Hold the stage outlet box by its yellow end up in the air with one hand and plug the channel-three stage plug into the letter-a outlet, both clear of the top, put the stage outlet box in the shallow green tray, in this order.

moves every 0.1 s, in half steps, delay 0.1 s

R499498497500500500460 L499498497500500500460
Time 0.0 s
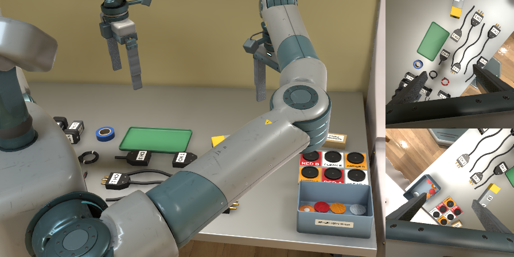C534 R535679527500600499450501587128e533629444 L438671570500600500550500413128e353595572

R496504500500502500460 L496502498500500500460
R489512504500506500460 L496508500500500500460
R476532512500512500483 L492522503500500500488
R461554525500520500500 L487536507
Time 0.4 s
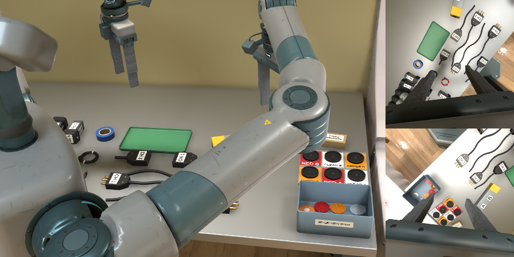C534 R534680528500600499452501587088e533630445 L437672571500600499550500413077e353595572

R445578538500530500500 L480556513
R434596547502536501500 L475574519
R427606551503540499500 L469588522
R424610554503542499500 L466596523
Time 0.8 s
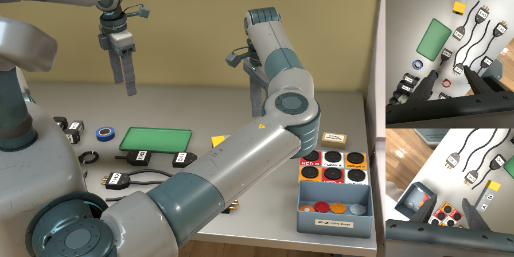C534 R525693535500600499467501594071e530636450 L434682573500600499550499413078e350601574

R424610554502542501500 L466600523
R424610554502542501500 L466600523
R425608552502542501500 L466602523
R427606551501540498500 L465600525
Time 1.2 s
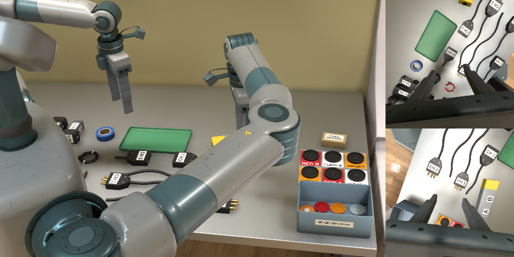C534 R513712544500600500491500600071e523647458 L429699578500600499550499413078e345615578

R436596544501536498500 L466598523
R446584536501528498500 L469590522
R463570524503520499500 L470578519
R480560513 L477562515
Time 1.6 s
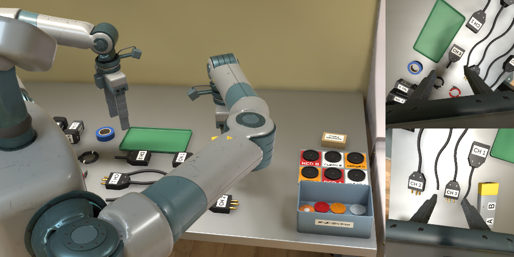C534 R503728552500600499510501599071e512656466 L424715582500600499550499413078e341626579

R492544503502506501500 L484544510
R496528498 L490526506
R499514497 L495512502
hold
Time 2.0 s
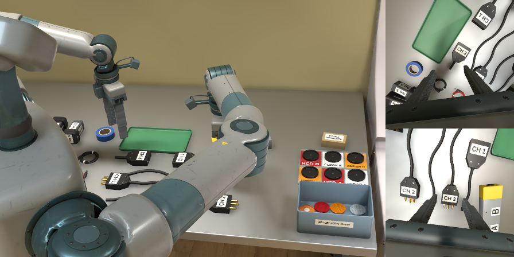C534 R501735553500600500514500599071e509661468 L421723584500600499550499413078e341628579

R499500497
L497498496
hold
hold
hold
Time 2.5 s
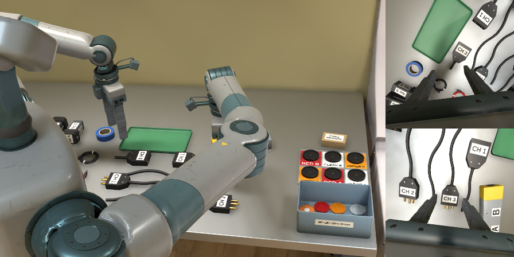C534 R501736553500600500514500599071e509661468 L421723584500600499550499413078e341627579

hold
R498496495 L498496495
R499494493 L498494495
hold
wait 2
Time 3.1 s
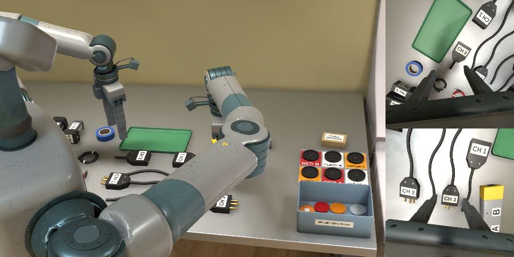C534 R501736552500600500514500599071e510661467 L421723584500600499550499413078e341627579

hold
R499508497
R499520497
R500540500500498500500
R500552500
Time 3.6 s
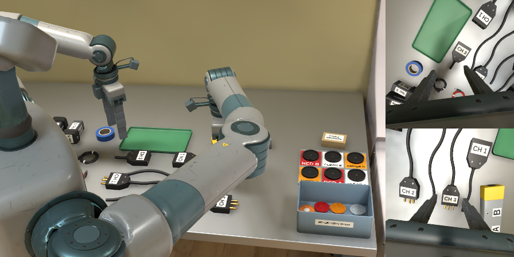C534 R501737552500600500514500599071e509662467 L421723584500600499550499413078e341627579

R500552500
R500542500
R501524498
hold
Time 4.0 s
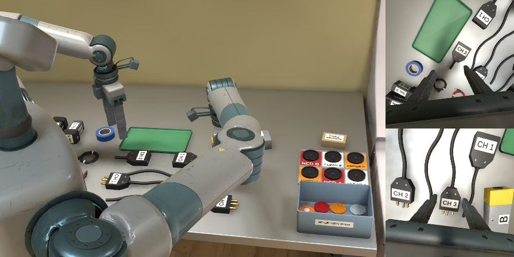C534 R501746553500600500513500599071e506667468 L421723584500600499550499413078e341627579

hold
hold
R499498497500500500460
R499498497500500500460
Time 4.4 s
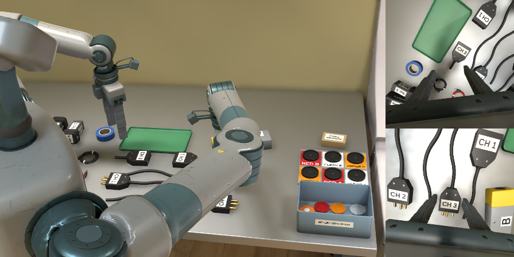C534 R501747553500600500513500599071e506667468 L421723584500600499550499413078e341627579

R499498497500500500460
R499498497502500501490
R499498497502500501490
R499498497500500500490
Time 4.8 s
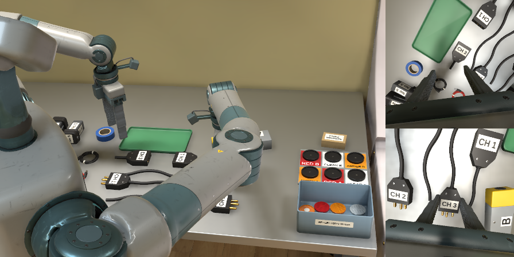C534 R501747553500600500513500599055e506667468 L421723584500600499550499413078e341627579

hold
hold
hold
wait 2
R500482496
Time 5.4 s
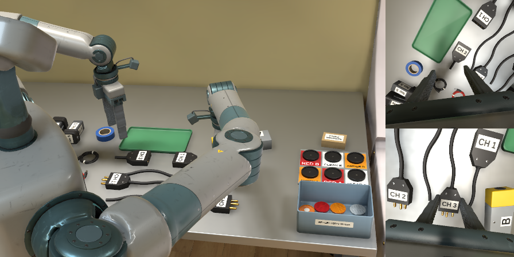C534 R501747553500600500513500599055e506667468 L421723584500600499550499413078e341627579

R500462496
R499424497
R497392496
R500368496
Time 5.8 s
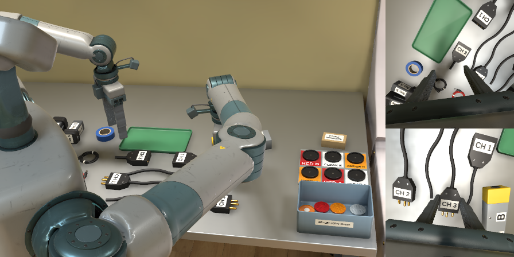C534 R501740553500600500513500599055e507665468 L421723584500600499550499413078e341627579

R501362494 L502498496
R504384487500502504500 L513498497501502503500
R508410479501504507500e521464488 L519500498500504504500e505614516
R513432473499506511500 L526502497499504506500e510682516
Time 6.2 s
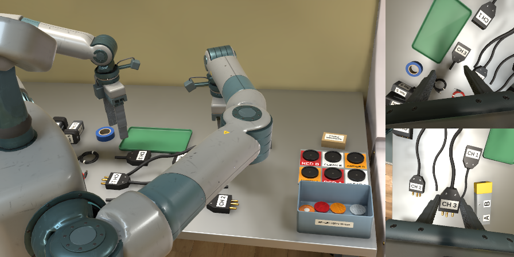C534 R502718552499600500514500599055e512651466 L423723584499600499549500413078e341633580

R518446469499508511500 L532502498499504506500e529720510
R521456463499510515500 L542500496498506508500e563726507
R524462456499512515500 L549502496497508510500e589698505
R528466454500512518500 L556502495496510512500
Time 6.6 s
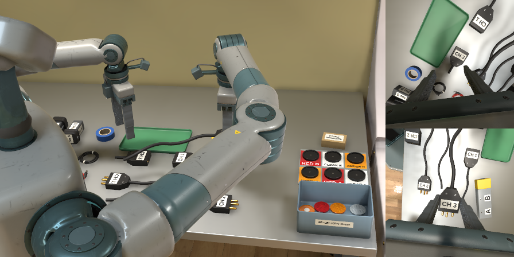C534 R505710547492600500519502598055e519649461 L428723584495600498547500412078e348667581

R530466450499514520500 L563502496498510513500
R532464445498516521500 L570502495497512514500e620560515
R535460439497518523500 L576502496496512516500e621518522
R539456435499518524500 L582500497496512516500e619488526
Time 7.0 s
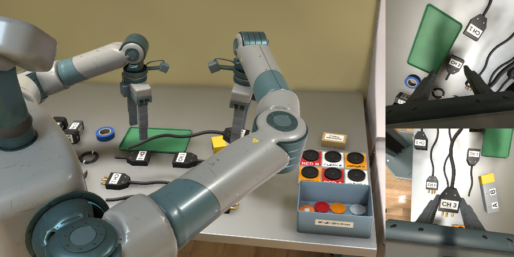C534 R510706540482598501527504596055e525649455 L438724584488599496542501409078e361679583

R544452430500520527500 L589500497496514518500e623470526
R547450425499520529500 L593502497496514518500e628464522
R549444420497522532500 L602502497495516520500e642458515
R556438412498526535500 L614502499495518520500e658456506
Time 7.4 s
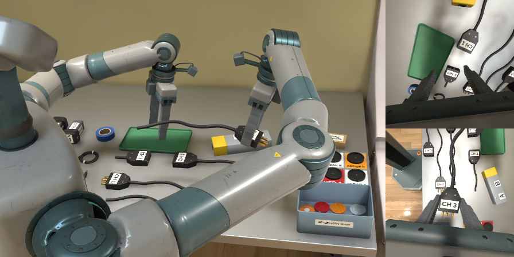C534 R517698529468595503536509593055e535650444 L453725584477597494534502406078e382676587

R562432403496528538500 L626502498494520521500e675450494
R566428399497530541500 L632502499495520524500e690448479
R567426397497530541500e547494403 L632502499495520524500e693448463
R567424397499530542500e543488401 L628502499496520522500e690452447
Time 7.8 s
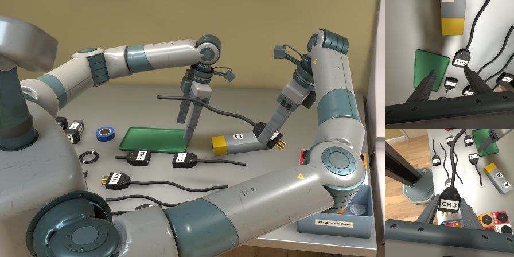C534 R528688514449586509548520585055e544651429 L474726584463593492523501403078e409669587

R567424397499530542500 L613504498496518521500e668458437
R568424400498528539500 L589510497497516514500e638468439
R562430408499526538500 L562520497497512510500e605476447
R552440423498522530500 L534530499e563488464
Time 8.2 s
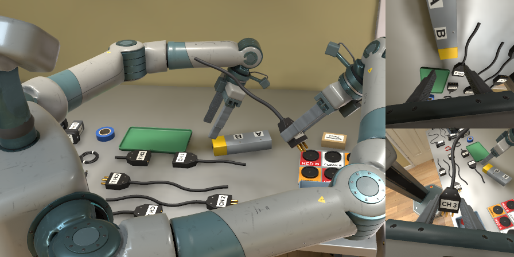C534 R540676497433572518556533576055e551650411 L492727584452587493514500401078e437661578

R538454443499518524500 L515534501e538494477
R522472464499510515500 L504526500e520496487
R510484480500506509500 L500516500e515494492
L498506499
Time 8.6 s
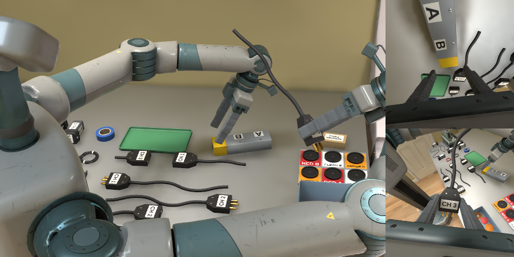C534 R546669488426563524558541570055e553650402 L495732584450586494511500401078e445659574

hold
hold
hold
hold
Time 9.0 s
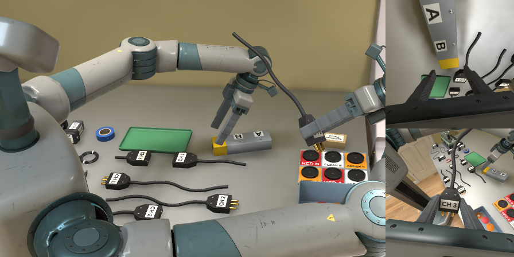C534 R547668488426562525558541570055e553650401 L495733584451587494511500401078e445658574

hold
L496498498
R496498500
hold
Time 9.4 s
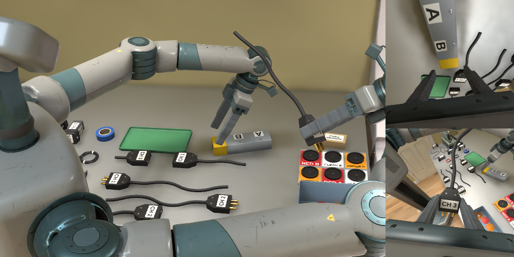C534 R547668488426562525558541570055e553650401 L495733584451587494511500401078e445658574

L496498498
hold
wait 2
L499508497
L499518497502500501500e520506487
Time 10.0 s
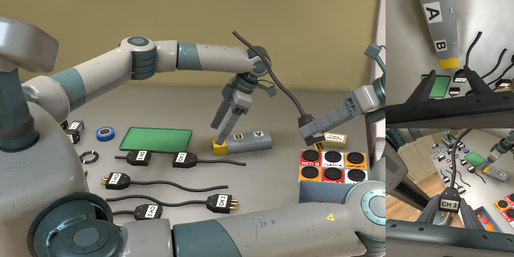C534 R546668488426562525558541570055e553650401 L495733584451587494511500401078e445658575

L499538497e521512484
L499552497e522516482
L499552497
L499540497
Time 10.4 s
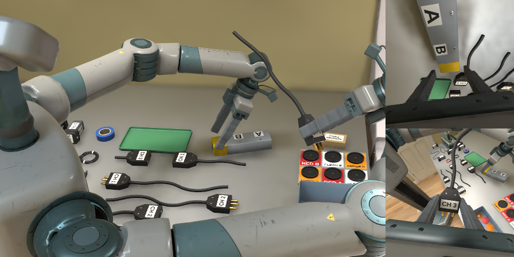C534 R546668488426562525558541570055e553650401 L495738584450586495511500401078e446659573

L499522497
hold
hold
hold
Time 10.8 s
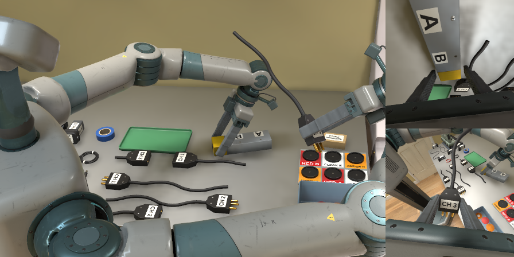C534 R546668488426562525558541570055e553650401 L495744584450586495511501401078e447662572

L498498499500500500460
L498498499500500500460
L498498499500500500460
L496498498500500500490
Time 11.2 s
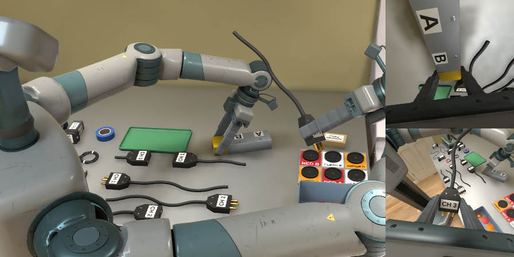C534 R546668488426562525558541570055e553650401 L495744584450587495511500401057e448662572

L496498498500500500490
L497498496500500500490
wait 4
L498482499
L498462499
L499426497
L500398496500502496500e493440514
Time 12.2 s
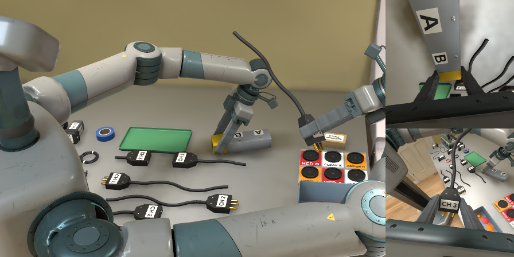C534 R546668488426562525558541570055e553650401 L495741584450586495511500401057e447661572

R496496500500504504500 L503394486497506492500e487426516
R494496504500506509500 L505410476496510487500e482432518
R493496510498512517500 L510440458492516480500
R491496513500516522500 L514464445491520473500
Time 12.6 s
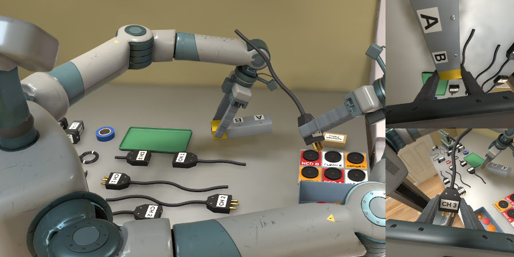C534 R546668489425560526559543569055e553651401 L496726582454589496507499400057e444650576

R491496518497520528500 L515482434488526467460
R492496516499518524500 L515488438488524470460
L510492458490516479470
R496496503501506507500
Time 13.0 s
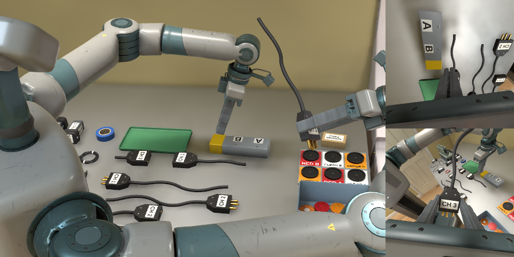C534 R545668492420550533559552562055e553655400 L499722572469595496493493400000e435646581

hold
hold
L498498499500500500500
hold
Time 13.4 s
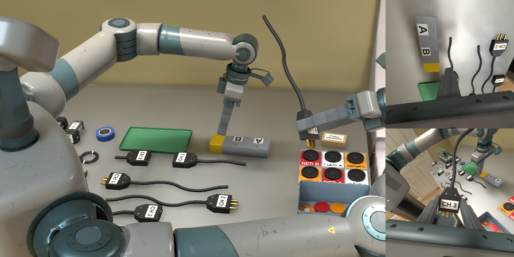C534 R545668492420549535559553561055e553656399 L499722571471596495491492401000e434647581

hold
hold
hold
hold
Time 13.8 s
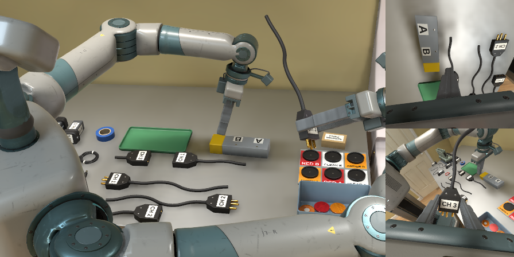C534 R545668492420549535559553561055e553656399 L499722571471596495491492401000e434647581

hold
hold
L498498499500500500540
L496500504503502504540
L494502513504506506540
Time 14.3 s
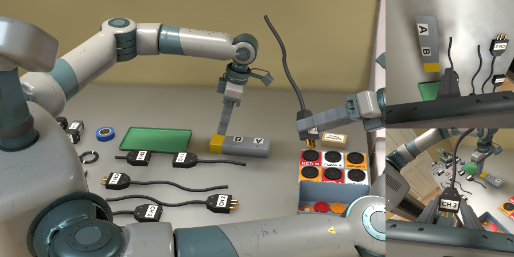C534 R545668492420549534559553561055e553656399 L499722571471596495491492401000e434647581

L487508530508510515540
L483512547512516521538
L478516561515520528500
L478518567516522530500
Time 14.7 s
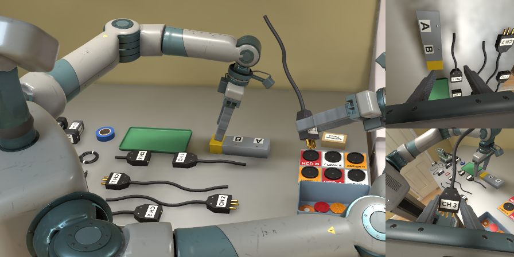C534 R545668492420549534559553561055e553656399 L498724576464593499487494401078e437647580

L479520559514520525500
L484524546513514520500
L488530528507510513500
L494536513
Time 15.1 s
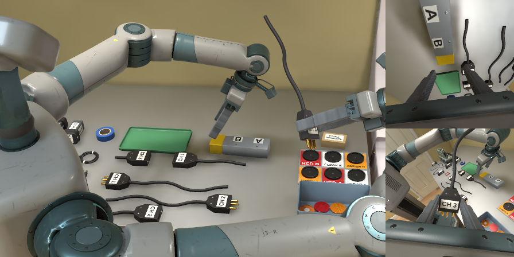C534 R545668492420549534559553561055e553656399 L495727586451587511476499403078e443649576

L496530503
L498518499
L498506499503500499500
hold
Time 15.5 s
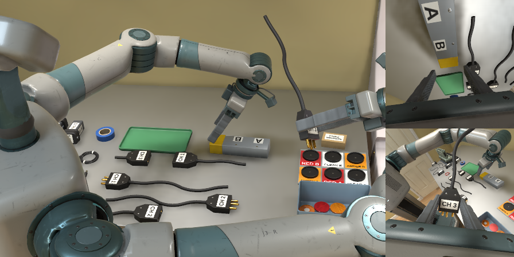C534 R545668492420549534559553561055e553656399 L494733587449585513474499403078e445652575

hold
L496498498500500500500
hold
hold
L498508499
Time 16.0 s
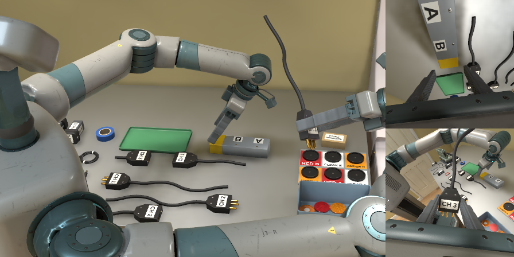C534 R545668492420549535559553561055e553656399 L494733587449585514474500403078e445653575

L498520499e516512490
L499538497e518518487
L499552497
L499552497
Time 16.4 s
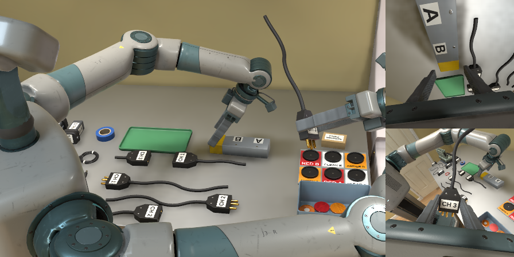C534 R545668492420549534559553561055e553656399 L494737587449585514474500403078e446654574

L498542499
hold
L498510499
hold
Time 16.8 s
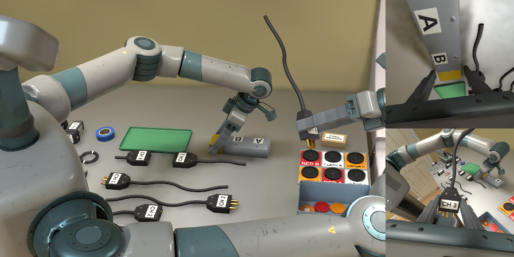C534 R545668492420549534559553561055e553656399 L494744587449585513474500403078e447658573

hold
hold
L499496497500500500460
L499496497500500500460
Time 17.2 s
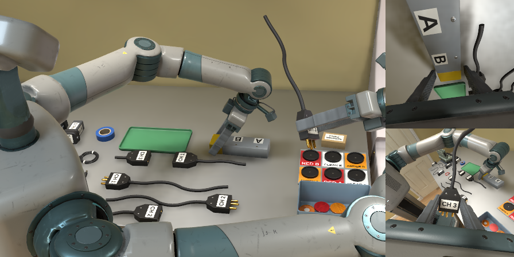C534 R545668492420549535559553561055e553656399 L494744588449585514474500403074e447658573

L498498499500500500460
L498498499500500500490
L496498498500500500490
L496498498500500500490
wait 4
L499484497
L499468497
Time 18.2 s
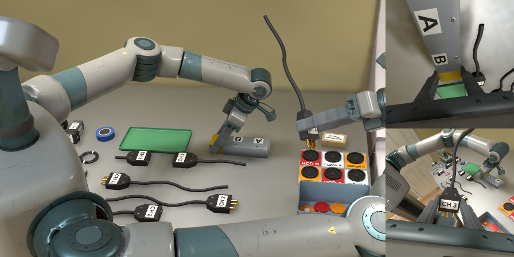C534 R545668492420549535559553561055e553656399 L494744587449585514474500403057e447658573

L499436497
L498412499
L499400497e496442507
L499408497e504436502
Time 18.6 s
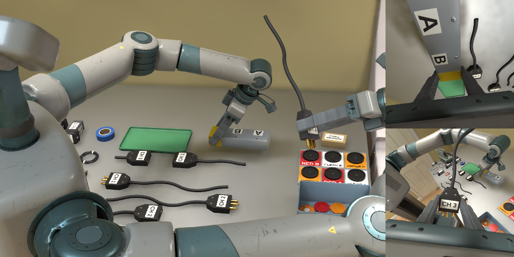C534 R545668492420549534558553561055e553656399 L494735588449585514474500403057e446654574

L499434497e507450499
L498460499e506474496
Le507490495
hold
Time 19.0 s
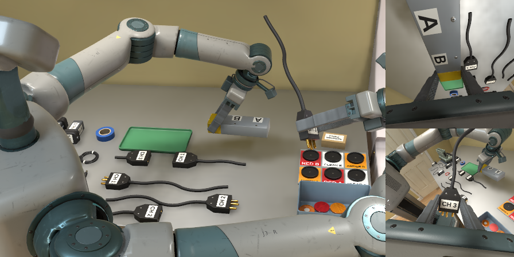C534 R545668492420549535559553561055e553656399 L494725588449585514474500403057e445645575

hold
hold
R498498499501502503500 L501494489498502495500
R498498504500504504500 L504494482496504491500
R497498510499508511500 L512492468491510482500
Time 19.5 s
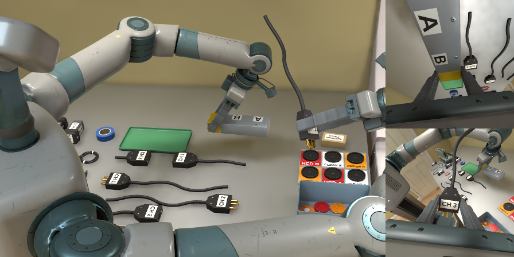C534 R545668492420548535559553561055e553657399 L494724587449585514474500403057e445644575

R496496516498512517500 L518490455488514476500
R497496523498516521500 L526488439482518469500
R498496526498518526500 L529486429479520465500
R498494530499520529500 L532484422477522462500
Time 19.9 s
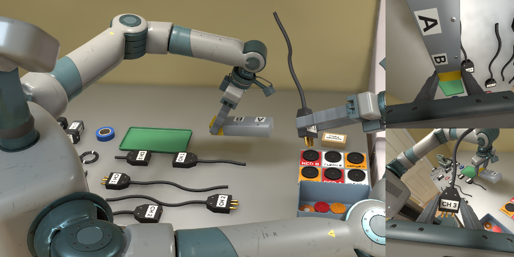C534 R545668495418542539557559557055e553659400 L497724581460591512467498406057e440643578

R500494531499520529500 L531482420478524460500e455494522
R500494531499520529500 L531482420476524459500
R501494530497520528500 L532480418476524459500
R501496530497522528500 L532480418475524461500
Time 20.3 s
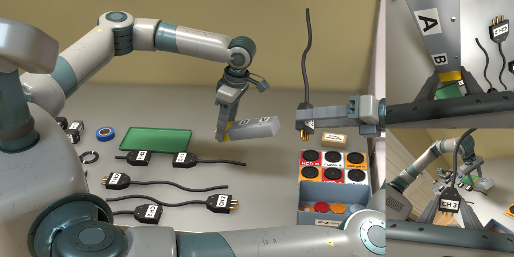C534 R545667500417530547553568550055e552665400 L502722569481598505454495412057e431642582

R501494530497522528500 L533480416475524461500
R503496530499522529500 L532480418477524462500
R503496530498520530500 L533480416476526459500
R503496530498520530500 L532478418476524459500e465522512
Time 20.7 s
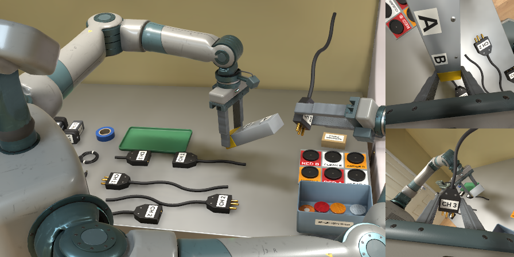C534 R545667506420518557547577542055e551671398 L508719556503600493441496420057e424644585

R503496530499520529500 L531478415476524459500
R503494530499522529500 L531476415476524459500
R504496529497522528500 L530478414476526459500
R505496530496522530500 L529476416476526459500
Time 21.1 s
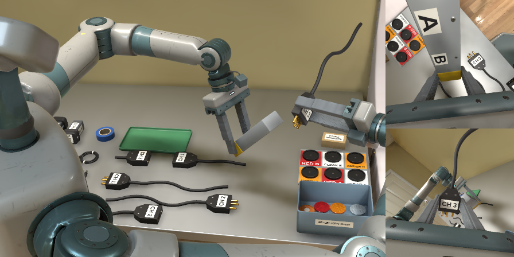C534 R546667511425506566538585536055e550676397 L513716542523595479430501429057e418647587

R505496530497520528500 L529474416477524462500
R505498530499520529500 L529474416477524462500
R505496530499520529500 L529474416477524462500e489540499
R506496528499520529500 L526474417478524460500e493542496
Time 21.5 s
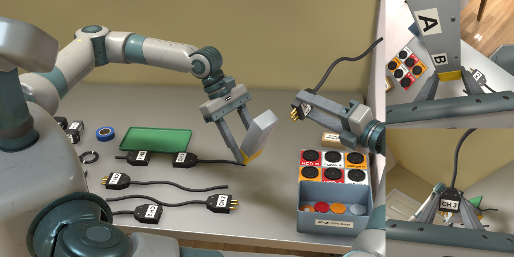C534 R547666517433496574527591530055e548682394 L518713529539584463421509439057e414654588

R505496525498520526500 L526474421479522462500e496544496
R496500516498518521500 L520476434480520468500e498542495
R486502506498514517500 L515480447484516474500
R469506491499508511500 L510486467
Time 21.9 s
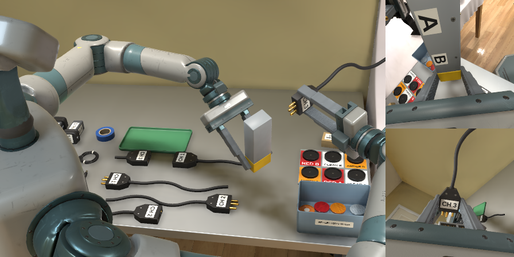C534 R548666522443487581516595526055e546688392 L522709516549570448417520448057e412660588

R457508478 L504492479494504490500
R459508475501502503500
R466506478
L498496499500500500500
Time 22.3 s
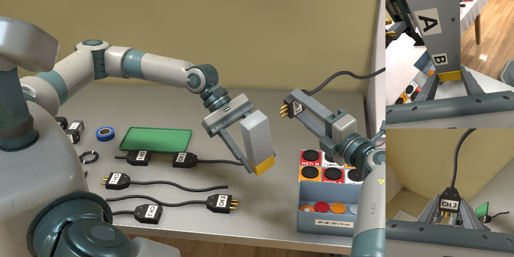C534 R543668520447485584513596525055e545692386 L524708512552564443416524451057e412663587

hold
hold
R496498498
hold
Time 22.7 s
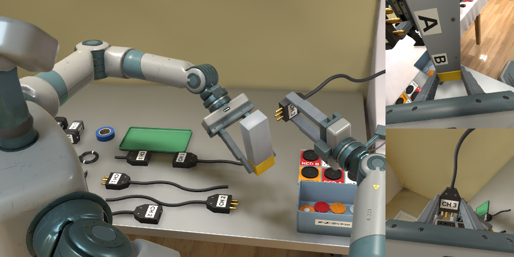C534 R541669518447485584512596525055e544693384 L524708512552564443416524451057e412663587

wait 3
L499496497
hold
hold
R487500494501498498500 L499496497
R478502491
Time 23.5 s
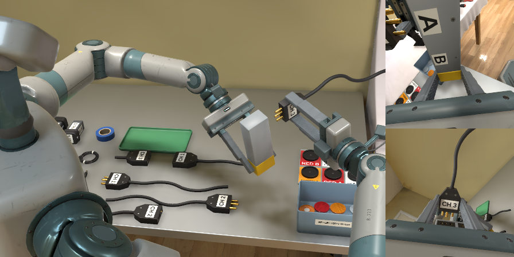C534 R540669518447485583512596525055e544693384 L524707512552564443416524451057e412663587

R473504487
R474504485
R478502487
R479502487
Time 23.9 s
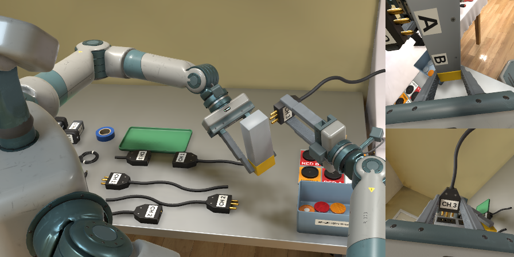C534 R537670517446485583513596525055e544694382 L524707512552564443416524451057e412663587

R481502488 L499496497499500502500
R481502488 L499496497498500504500
R479504487502498496500 L499496497496498504500
R478506487 L498496499495498506500
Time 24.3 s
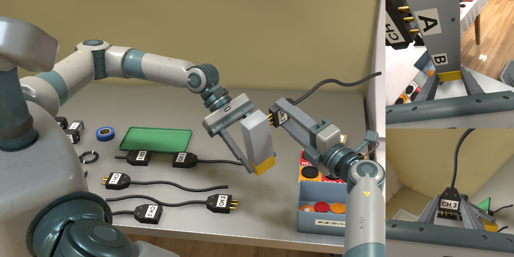C534 R534671515447485583513596526055e543696379 L524707512551564442416523451057e412663587

R475510487500498500500 L500496500495496506500
R473512487498498504500
R477508488504498491500
R480500490512500481500
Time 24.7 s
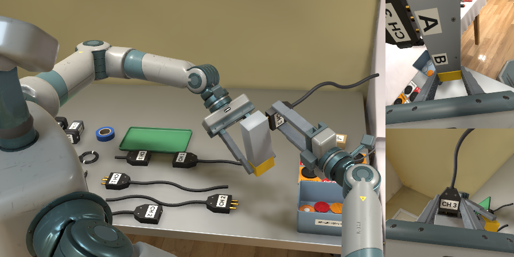C534 R532672514447484583512596526055e542697377 L524708512551564442416522451057e412663587

R485502495505498489500
R488508496496496504500
R488506496498496499500
R488502496506500487500
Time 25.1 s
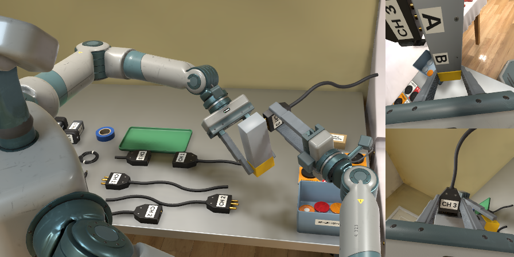C534 R531672513447484583515595528055e542698377 L524708512551564442416523451058e412664587

R488504496501498494500
R487508498495496506500
R488506496498496499500
R488502496506498487500
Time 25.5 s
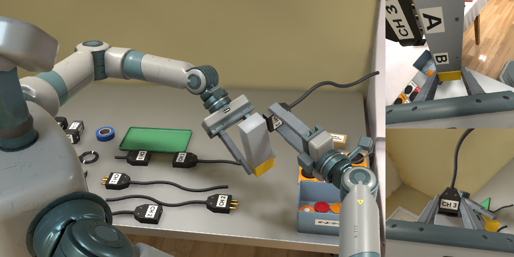C534 R531672513447484583515595528055e542698376 L524708512551564442416523451058e412664587

R488502496501498494500
R487508498493496505500
R487506498498498499500
R488502496504498487500
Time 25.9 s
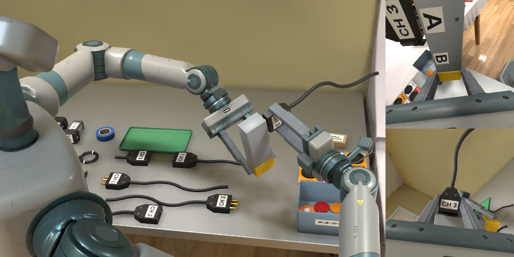C534 R531672513447484583514595528055e542698376 L524708512551564442416522451058e412664587

R488504496502498492500
R487508498493496505500
R488506496498496499500
R487500496504498487500
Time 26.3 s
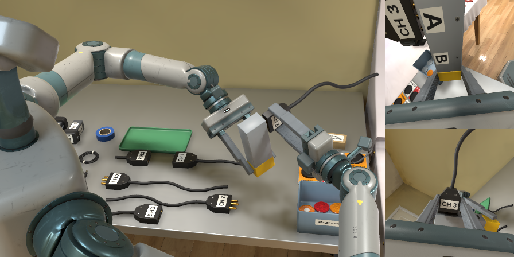C534 R530672513447484583514595528055e541699376 L524708512551564442416522451058e412664587

R487502496501498494500
R487508498493496505500
R487506498498496499500
R488502496504498487500
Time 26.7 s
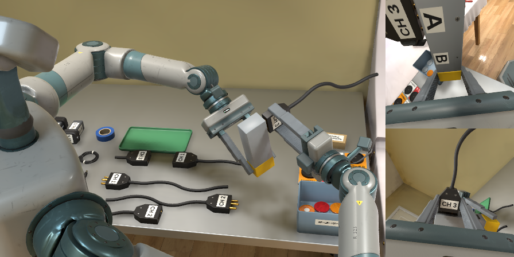C534 R530672512447484583515595528055e541699376 L524708512551563442416522451058e412664587

R487504498501498494500
R487508498493496505500
R488506496498496499500
R487502496504498487500e503496504
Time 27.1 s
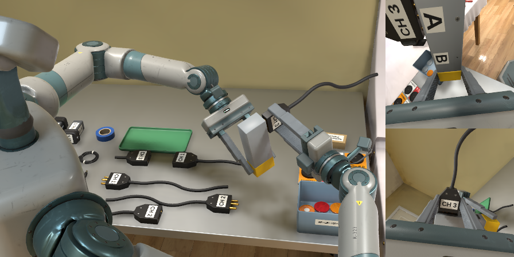C534 R530672513447484583515595528055e541699376 L524708512551563442416522451058e412664587

R487504496501498494500e505492503
R487508498493496505500e506490501
R487506498498496499500
R486502497504498487500
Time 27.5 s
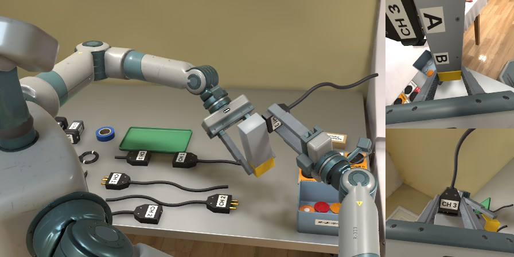C534 R530672512447484583515595528055e542698375 L524708512551564442416522451058e412664587

R486502497501496494500
R487506498493496505500
R487506498498496499500
R487502496504498487500
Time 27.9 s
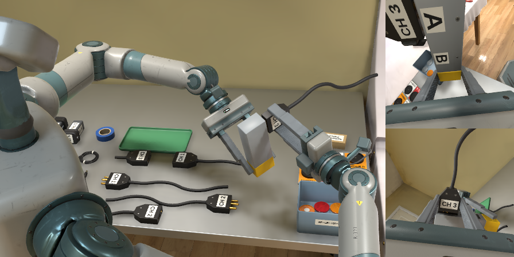C534 R530672512447484583515595528055e542698376 L524708512551564442416522451058e412664587

R487504496501496494500
R486508497493496505500
R486506497497496501500
R486502497504498488500
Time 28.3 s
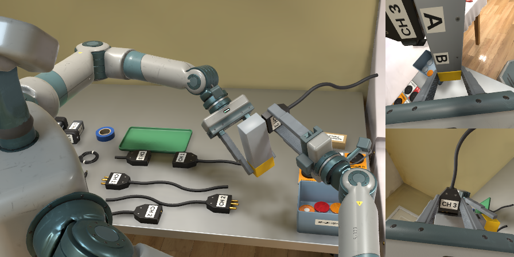C534 R530672512447483583515595529055e542698375 L524708512551564442416522451058e412664587

R486504497501496494500
R486508497493494505500
R486506497498496499500
R487502496504498487500
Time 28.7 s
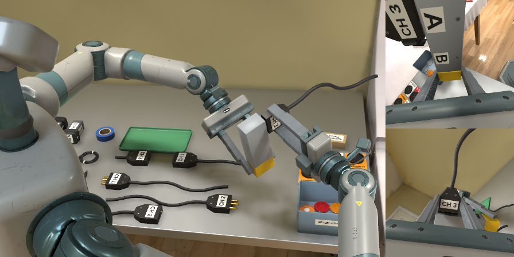C534 R530672512447484583515595528055e542698375 L523708512551564442416523451058e412664587

R484504496501496494500
R486508497493494505500
R486506497498496499500
R486502497504498487500
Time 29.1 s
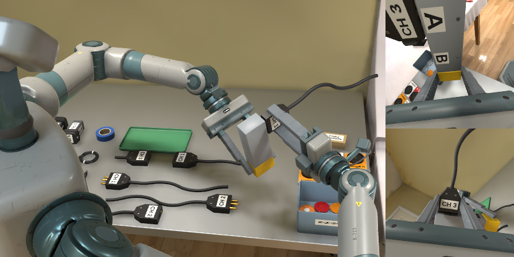C534 R530672512447483583514595528055e541699375 L523708512551563442416522451058e412664587

R486504497501496494500
R487508498493494505500
R487506498498496499500
R487502496504498487500
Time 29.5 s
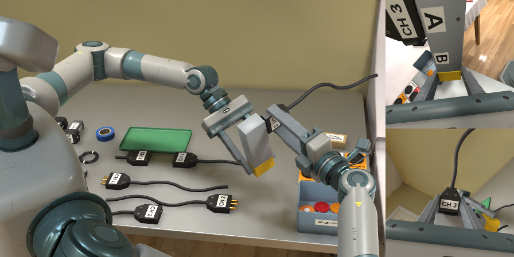C534 R529672512447483583515595529055e541699375 L523708512551564442416523451058e412664587

R486504497501496494500
R487508498493494505500
R487506498496496500500
R486502497504498488500
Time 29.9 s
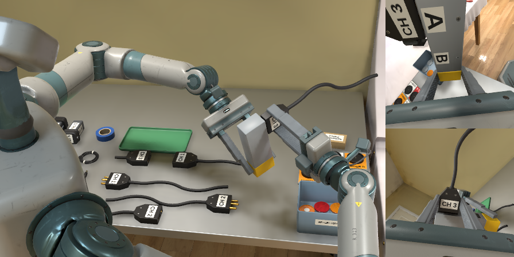C534 R529672512447483583515595529055e541699375 L524708512551564442416523451058e412664587

R486504497501498494500
R487508498493494505500
R487506498498496499500
R488502496504498487500
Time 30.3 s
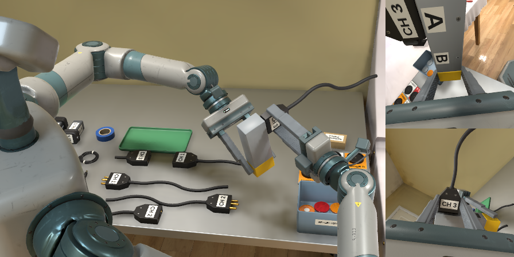C534 R529672512447484583515595528055e541699375 L524708512551563442416523451058e412664587

R487502498504498487500
R491502500499496497500
R498500504493496505500 L501490498498498504500
R505496507491496509500 L501490498502500501500
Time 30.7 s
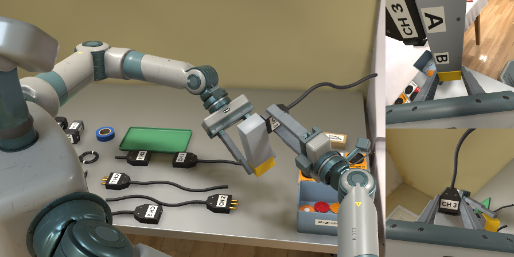C534 R529672512447484583517594529055e541699375 L524708512552563442416523450058e412664587

R506494505494498508500 L501490498504502497500
R504494504 L499492497505504494500
hold
L497498496
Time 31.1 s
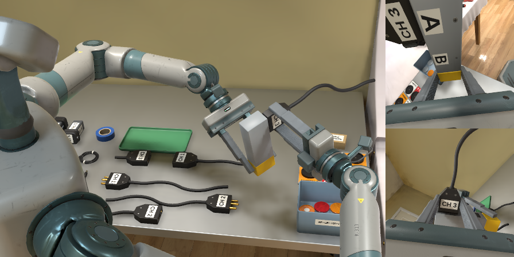C534 R530672513446484583513596526055e542697376 L524707512551564443416524451057e412663587

L499498497500500500500
R499496497 L499498497499500502500
R497496496
R497496496500500500500
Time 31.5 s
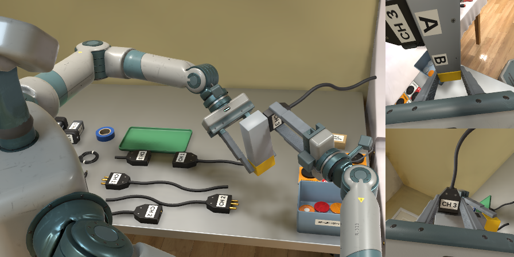C534 R531672513446485583512596526055e542697377 L524707512552564443416524451057e412663587

hold
R496496498 L498498499499498502500
hold
hold
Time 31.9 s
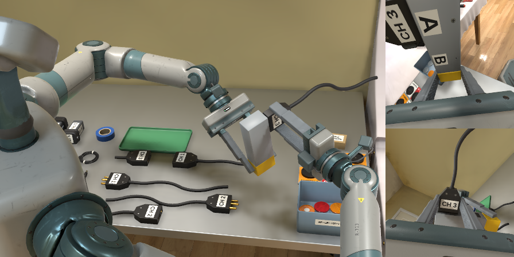C534 R531671513446485583512596526055e542697376 L524707512551564443416524451057e412663587

hold
R494498495502500496500 L499496497497498505500
R491502491 L501496498496498507500
R486506488501498498500
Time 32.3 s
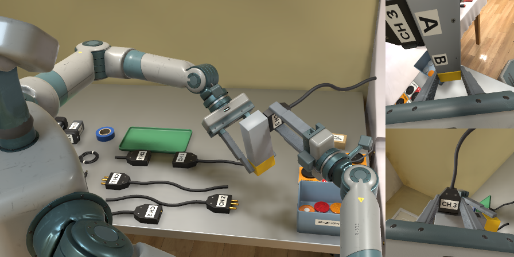C534 R531671513447485583513596526055e542697377 L524707512551564443416524451057e412663587

R481510488500498500500 L503494499495496506500
R480506490505498489500 L502494501495496506500
R482502491510500480500
R485504495503498490500 L504490502
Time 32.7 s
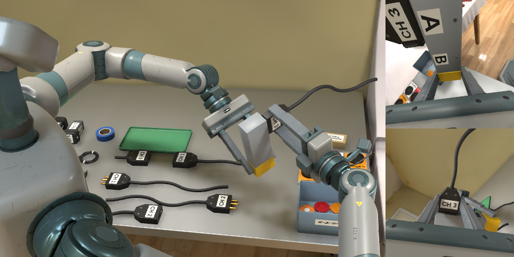C534 R530672512447484583515595527055e542698375 L524708512551564442416524452057e412664587

R488508496496496504500
R488506496498496499500 L503490499
R487502496504498487500
R487504496501496494500
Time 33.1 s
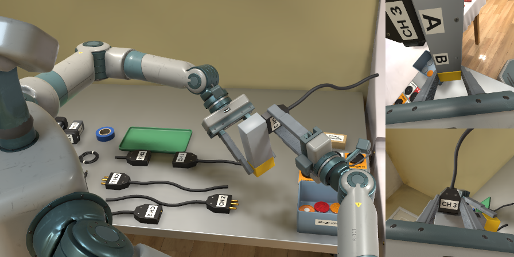C534 R530672512447484583516595528055e541699375 L524708512551564442416524452058e412664587

R486508497493496505500
R488508496498496499500
R488504496504498487500
R488506496501496494500
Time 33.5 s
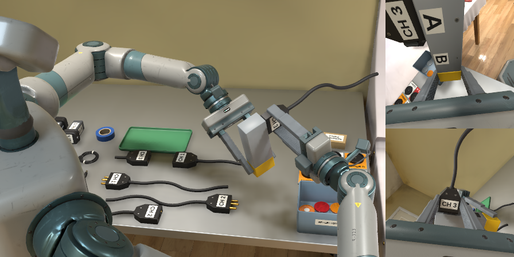C534 R529672512447484583516595528055e541699375 L524708512551564442416524452058e412664587

R487508498493496505500
R488506496498498499500
R488502496504498487500
R488504496501496494500
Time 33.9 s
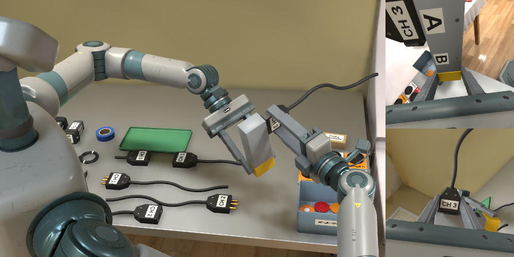C534 R529672512447484584516595528055e541699375 L524708512551564442416523452058e412664587

R489508499493494505500
R490506497498496499500
R488502496504500487500
R488502496504500487500
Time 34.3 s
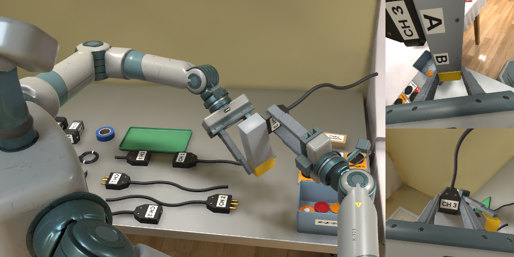C534 R529672512447484583516595529055e541699375 L524708512551564442416523451058e412664587

R490504497499498497500
R499500502496496504500 L501492498497498505500
R508496506492496507500 L501492498499500502500
R508494506492498507500 L501492498502502496500
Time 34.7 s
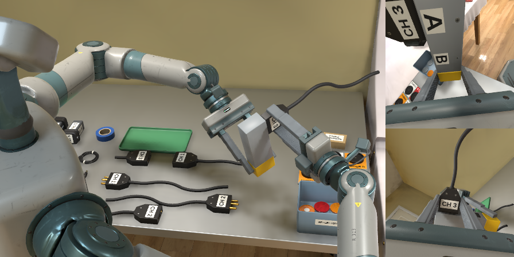C534 R529672512447484583516594529055e541699375 L524708512551564442416523451058e412664587

R506494505 L499492497505504494500
L497496496
R501496498499500502500
L497498496501500498500
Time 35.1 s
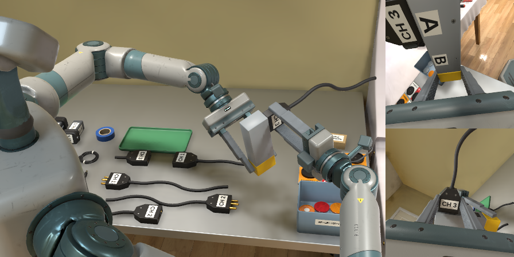C534 R530671513447485583514596526055e542697376 L524707512551564442416525452057e412664587

R499498497 L496498498499500502500
hold
hold
hold
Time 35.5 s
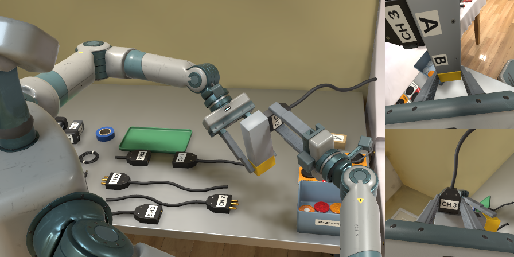C534 R531672513447485583513596526055e542697376 L524707512551564442416524452057e413664587

hold
hold
hold
R497496496500500500528
hold
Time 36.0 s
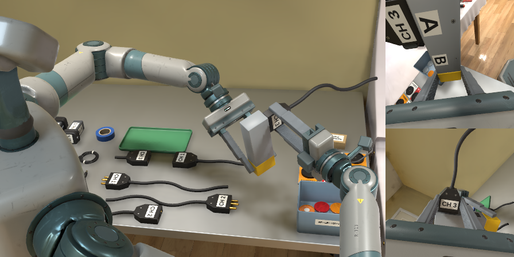C534 R530672513447485583513596526055e542697376 L524707512551564442416524452057e413664587

R497498496
hold
L499494497
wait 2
R509500482
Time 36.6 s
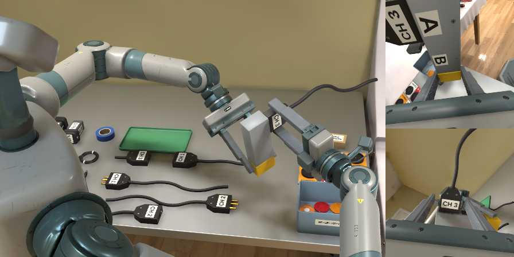C534 R530671513447485583513596526083e542697376 L524707512551564442416523452057e413663587

R521504463
R541510431
R554514411 L498496499500498500500
R554514411e496492440 L490498506501496503500
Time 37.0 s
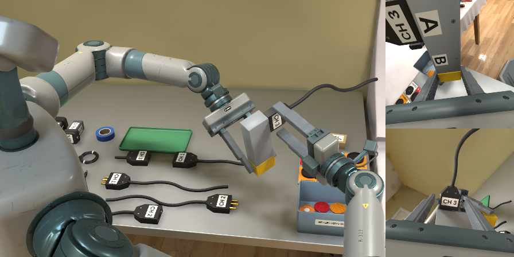C534 R533672508447485583513596526083e542697372 L524707512551564442416523452057e413663587

R540510428e497492456 L480498517504494506500
R523504458 L461502537507490513500
L443504556512486521500e462466512
L425508574515480528500e453456514
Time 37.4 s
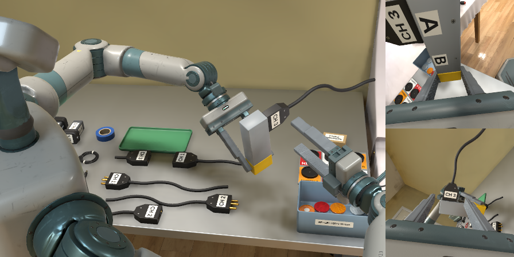C534 R541675496447485583513596526083e541696363 L522708514550567445416521450057e411662588

R499498497 L410506585519478534500e445450515
L404508593520476537500e445454512
L401506596519474538500e446460509
L400508597519474538500e450464506
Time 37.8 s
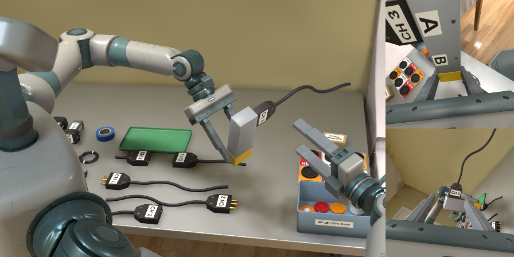C534 R542675495447485583513596526083e541696362 L508710528543580458420512441057e401654590

L398508596521474539500e454464506
R498500499 L398508596521474539500e461472503
L398506596521474539500e465472503
R501496498 L399504595521474539500
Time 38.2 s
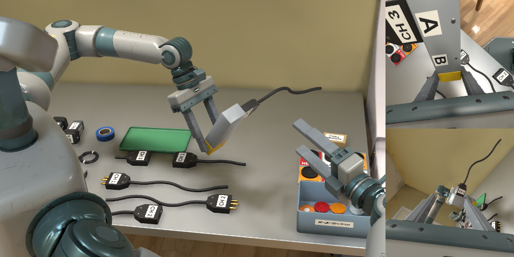C534 R542675495447485583513596526083e541697362 L490712546526593475429501429057e391647592

L396504596521474538500
L396504596521474538500
L396502596521476538500
L397502594521476539500
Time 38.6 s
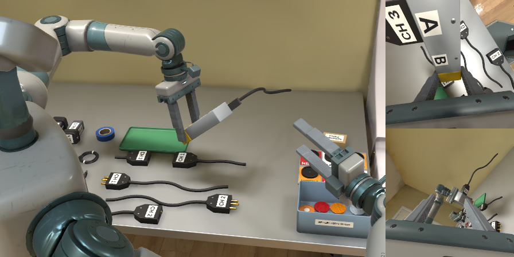C534 R542675495447485583513596526083e541696363 L473713562507599489441495419057e385645592

L397500594521474539500e480490499
L395500593521474539500e480490499
L395500593521474538500e483490498
L395500593521476538500
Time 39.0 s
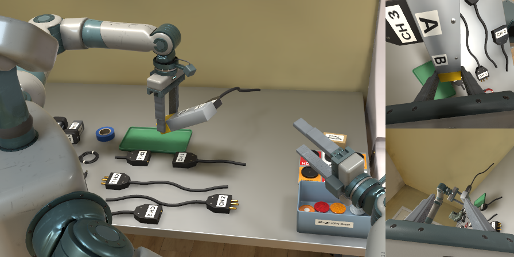C534 R542675495447485583513596526083e541696363 L456714577485599499455493411057e381643591

L395498593521474538500
L399496590521474538500
L401496587521476538500
L413496575518480531500
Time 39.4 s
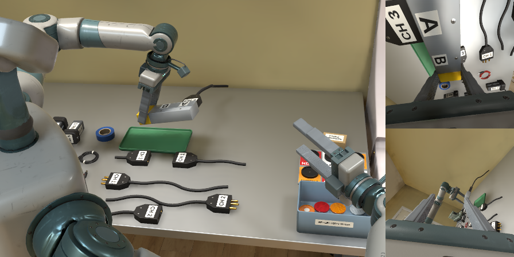C534 R542675495447485583513596526083e541697363 L441715591466594506468495405057e379643591

L427494562516484526500
L450494542512488517500
L470496523508494511500
L487496509
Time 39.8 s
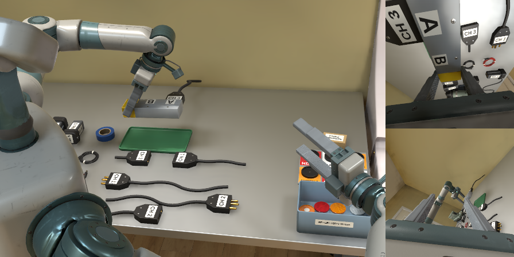C534 R542675495447485583513596526083e541697363 L428715602450586509479499402057e377644591

hold
L498496499501500498500
hold
hold
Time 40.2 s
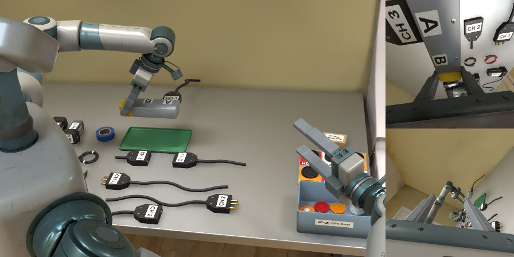C534 R542675495447485583513596526083e541697363 L427715604448585510480500402057e378645591

hold
L502494496502500496500
hold
R501498494
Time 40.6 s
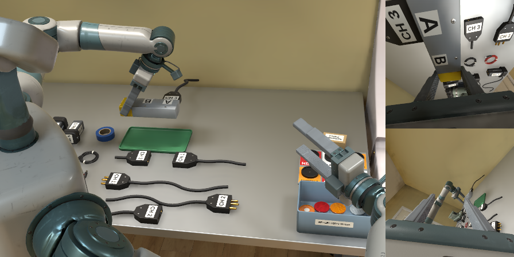C534 R542675495447485583513596526083e541697363 L427715604448585510480500402057e377645591

hold
hold
hold
hold
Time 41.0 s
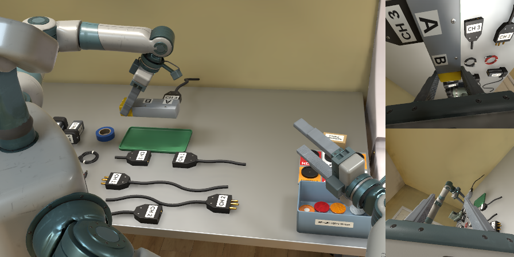C534 R542675495447485583513596526083e541697362 L427715604448585511480500402057e377645591

L501508498
L501524498
L501554498499500497500e514510503
L501580498
L503596499500500496500
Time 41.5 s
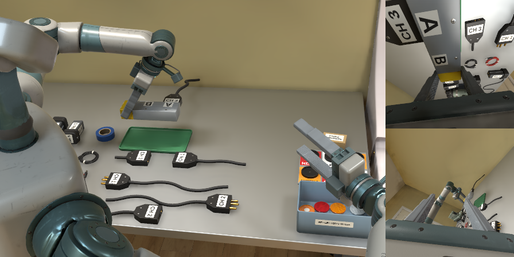C534 R542675495447485583513596526083e541696362 L427719604448585510480500402057e378646591

R499498497 L503600499
L503586499
L501568498
L501548498
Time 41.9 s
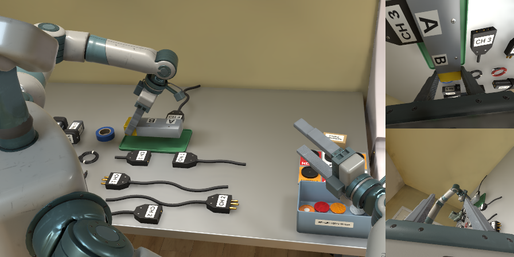C534 R542675495447485583513596526083e541696362 L427735604448585510480500402057e381650591

L501532498
L501518498
L501508498
hold
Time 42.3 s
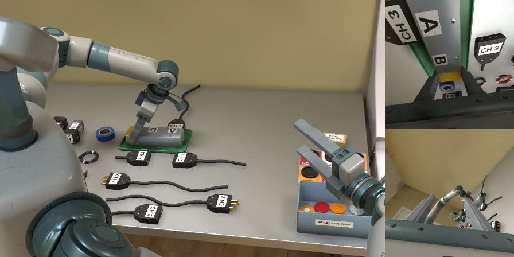C534 R542675495447485583513596526083e541696362 L427743604449585510480500402057e383653591

hold
hold
L499498497499500502515
hold
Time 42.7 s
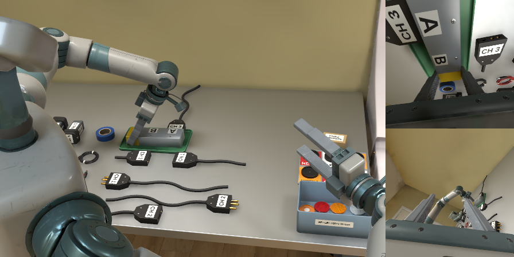C534 R542675495447485583513596526083e541696362 L428743604449586511480500402057e382653591

hold
hold
hold
hold
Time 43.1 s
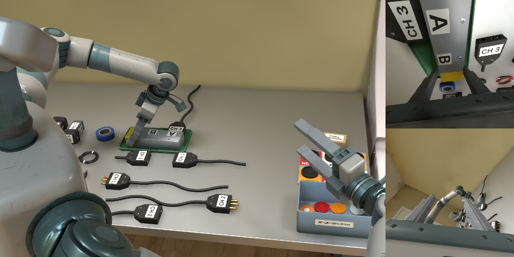C534 R542675495447485583513596526083e541696362 L428743604449585510480500402072e383654591

L499494497
L499482497
L499464497
L499436497499500497500
L502412496500500496500e479464501
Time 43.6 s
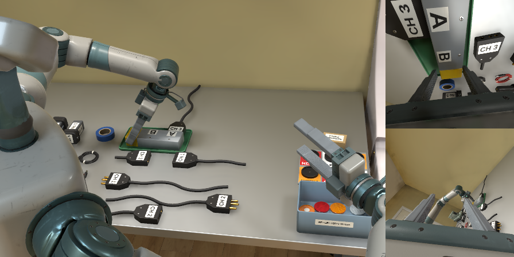C534 R542675495447485583513596526083e541696362 L428739604449585510480500402072e381652591

L506392496498500490500
L511380496497500483500
L514372494496500478500
L514372494495500475500
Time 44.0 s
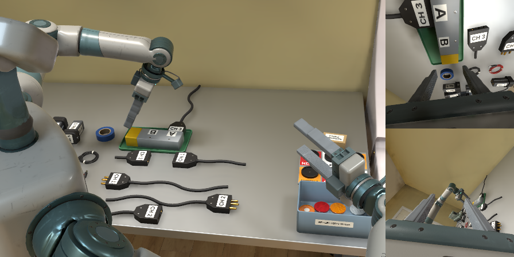C534 R542675495447485583513596526083e541696362 L429723604455589509480500402072e377647591

L513392496495500479500
L509420496496500485500
L506454496497500492500
hold
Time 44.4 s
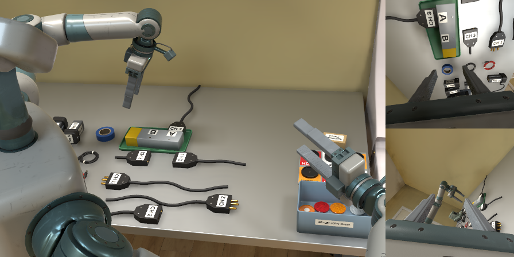C534 R542675495447485583513596526083e541696362 L431706604466594507480500402072e369642590

hold
hold
hold
hold
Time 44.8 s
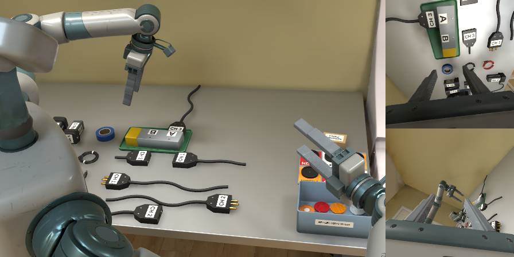C534 R542675495447485583513596526083e541696363 L431705604467594507480500402072e369642590

hold
hold
hold
hold
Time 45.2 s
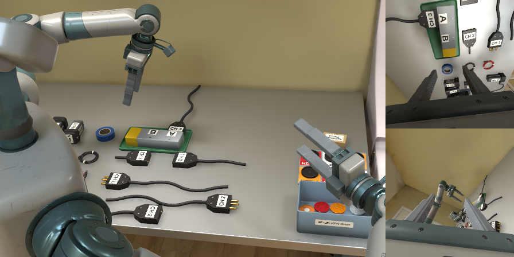C534 R542675495447485583513596526083e541696362 L431705604467594507480500402072e369642590

hold
hold
hold
hold
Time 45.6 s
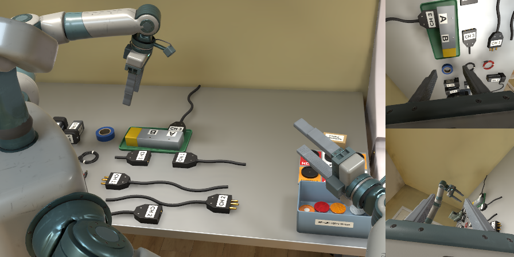C534 R542675495447485583513596526083e541696362 L431705604467594507480500402072e369642590

done
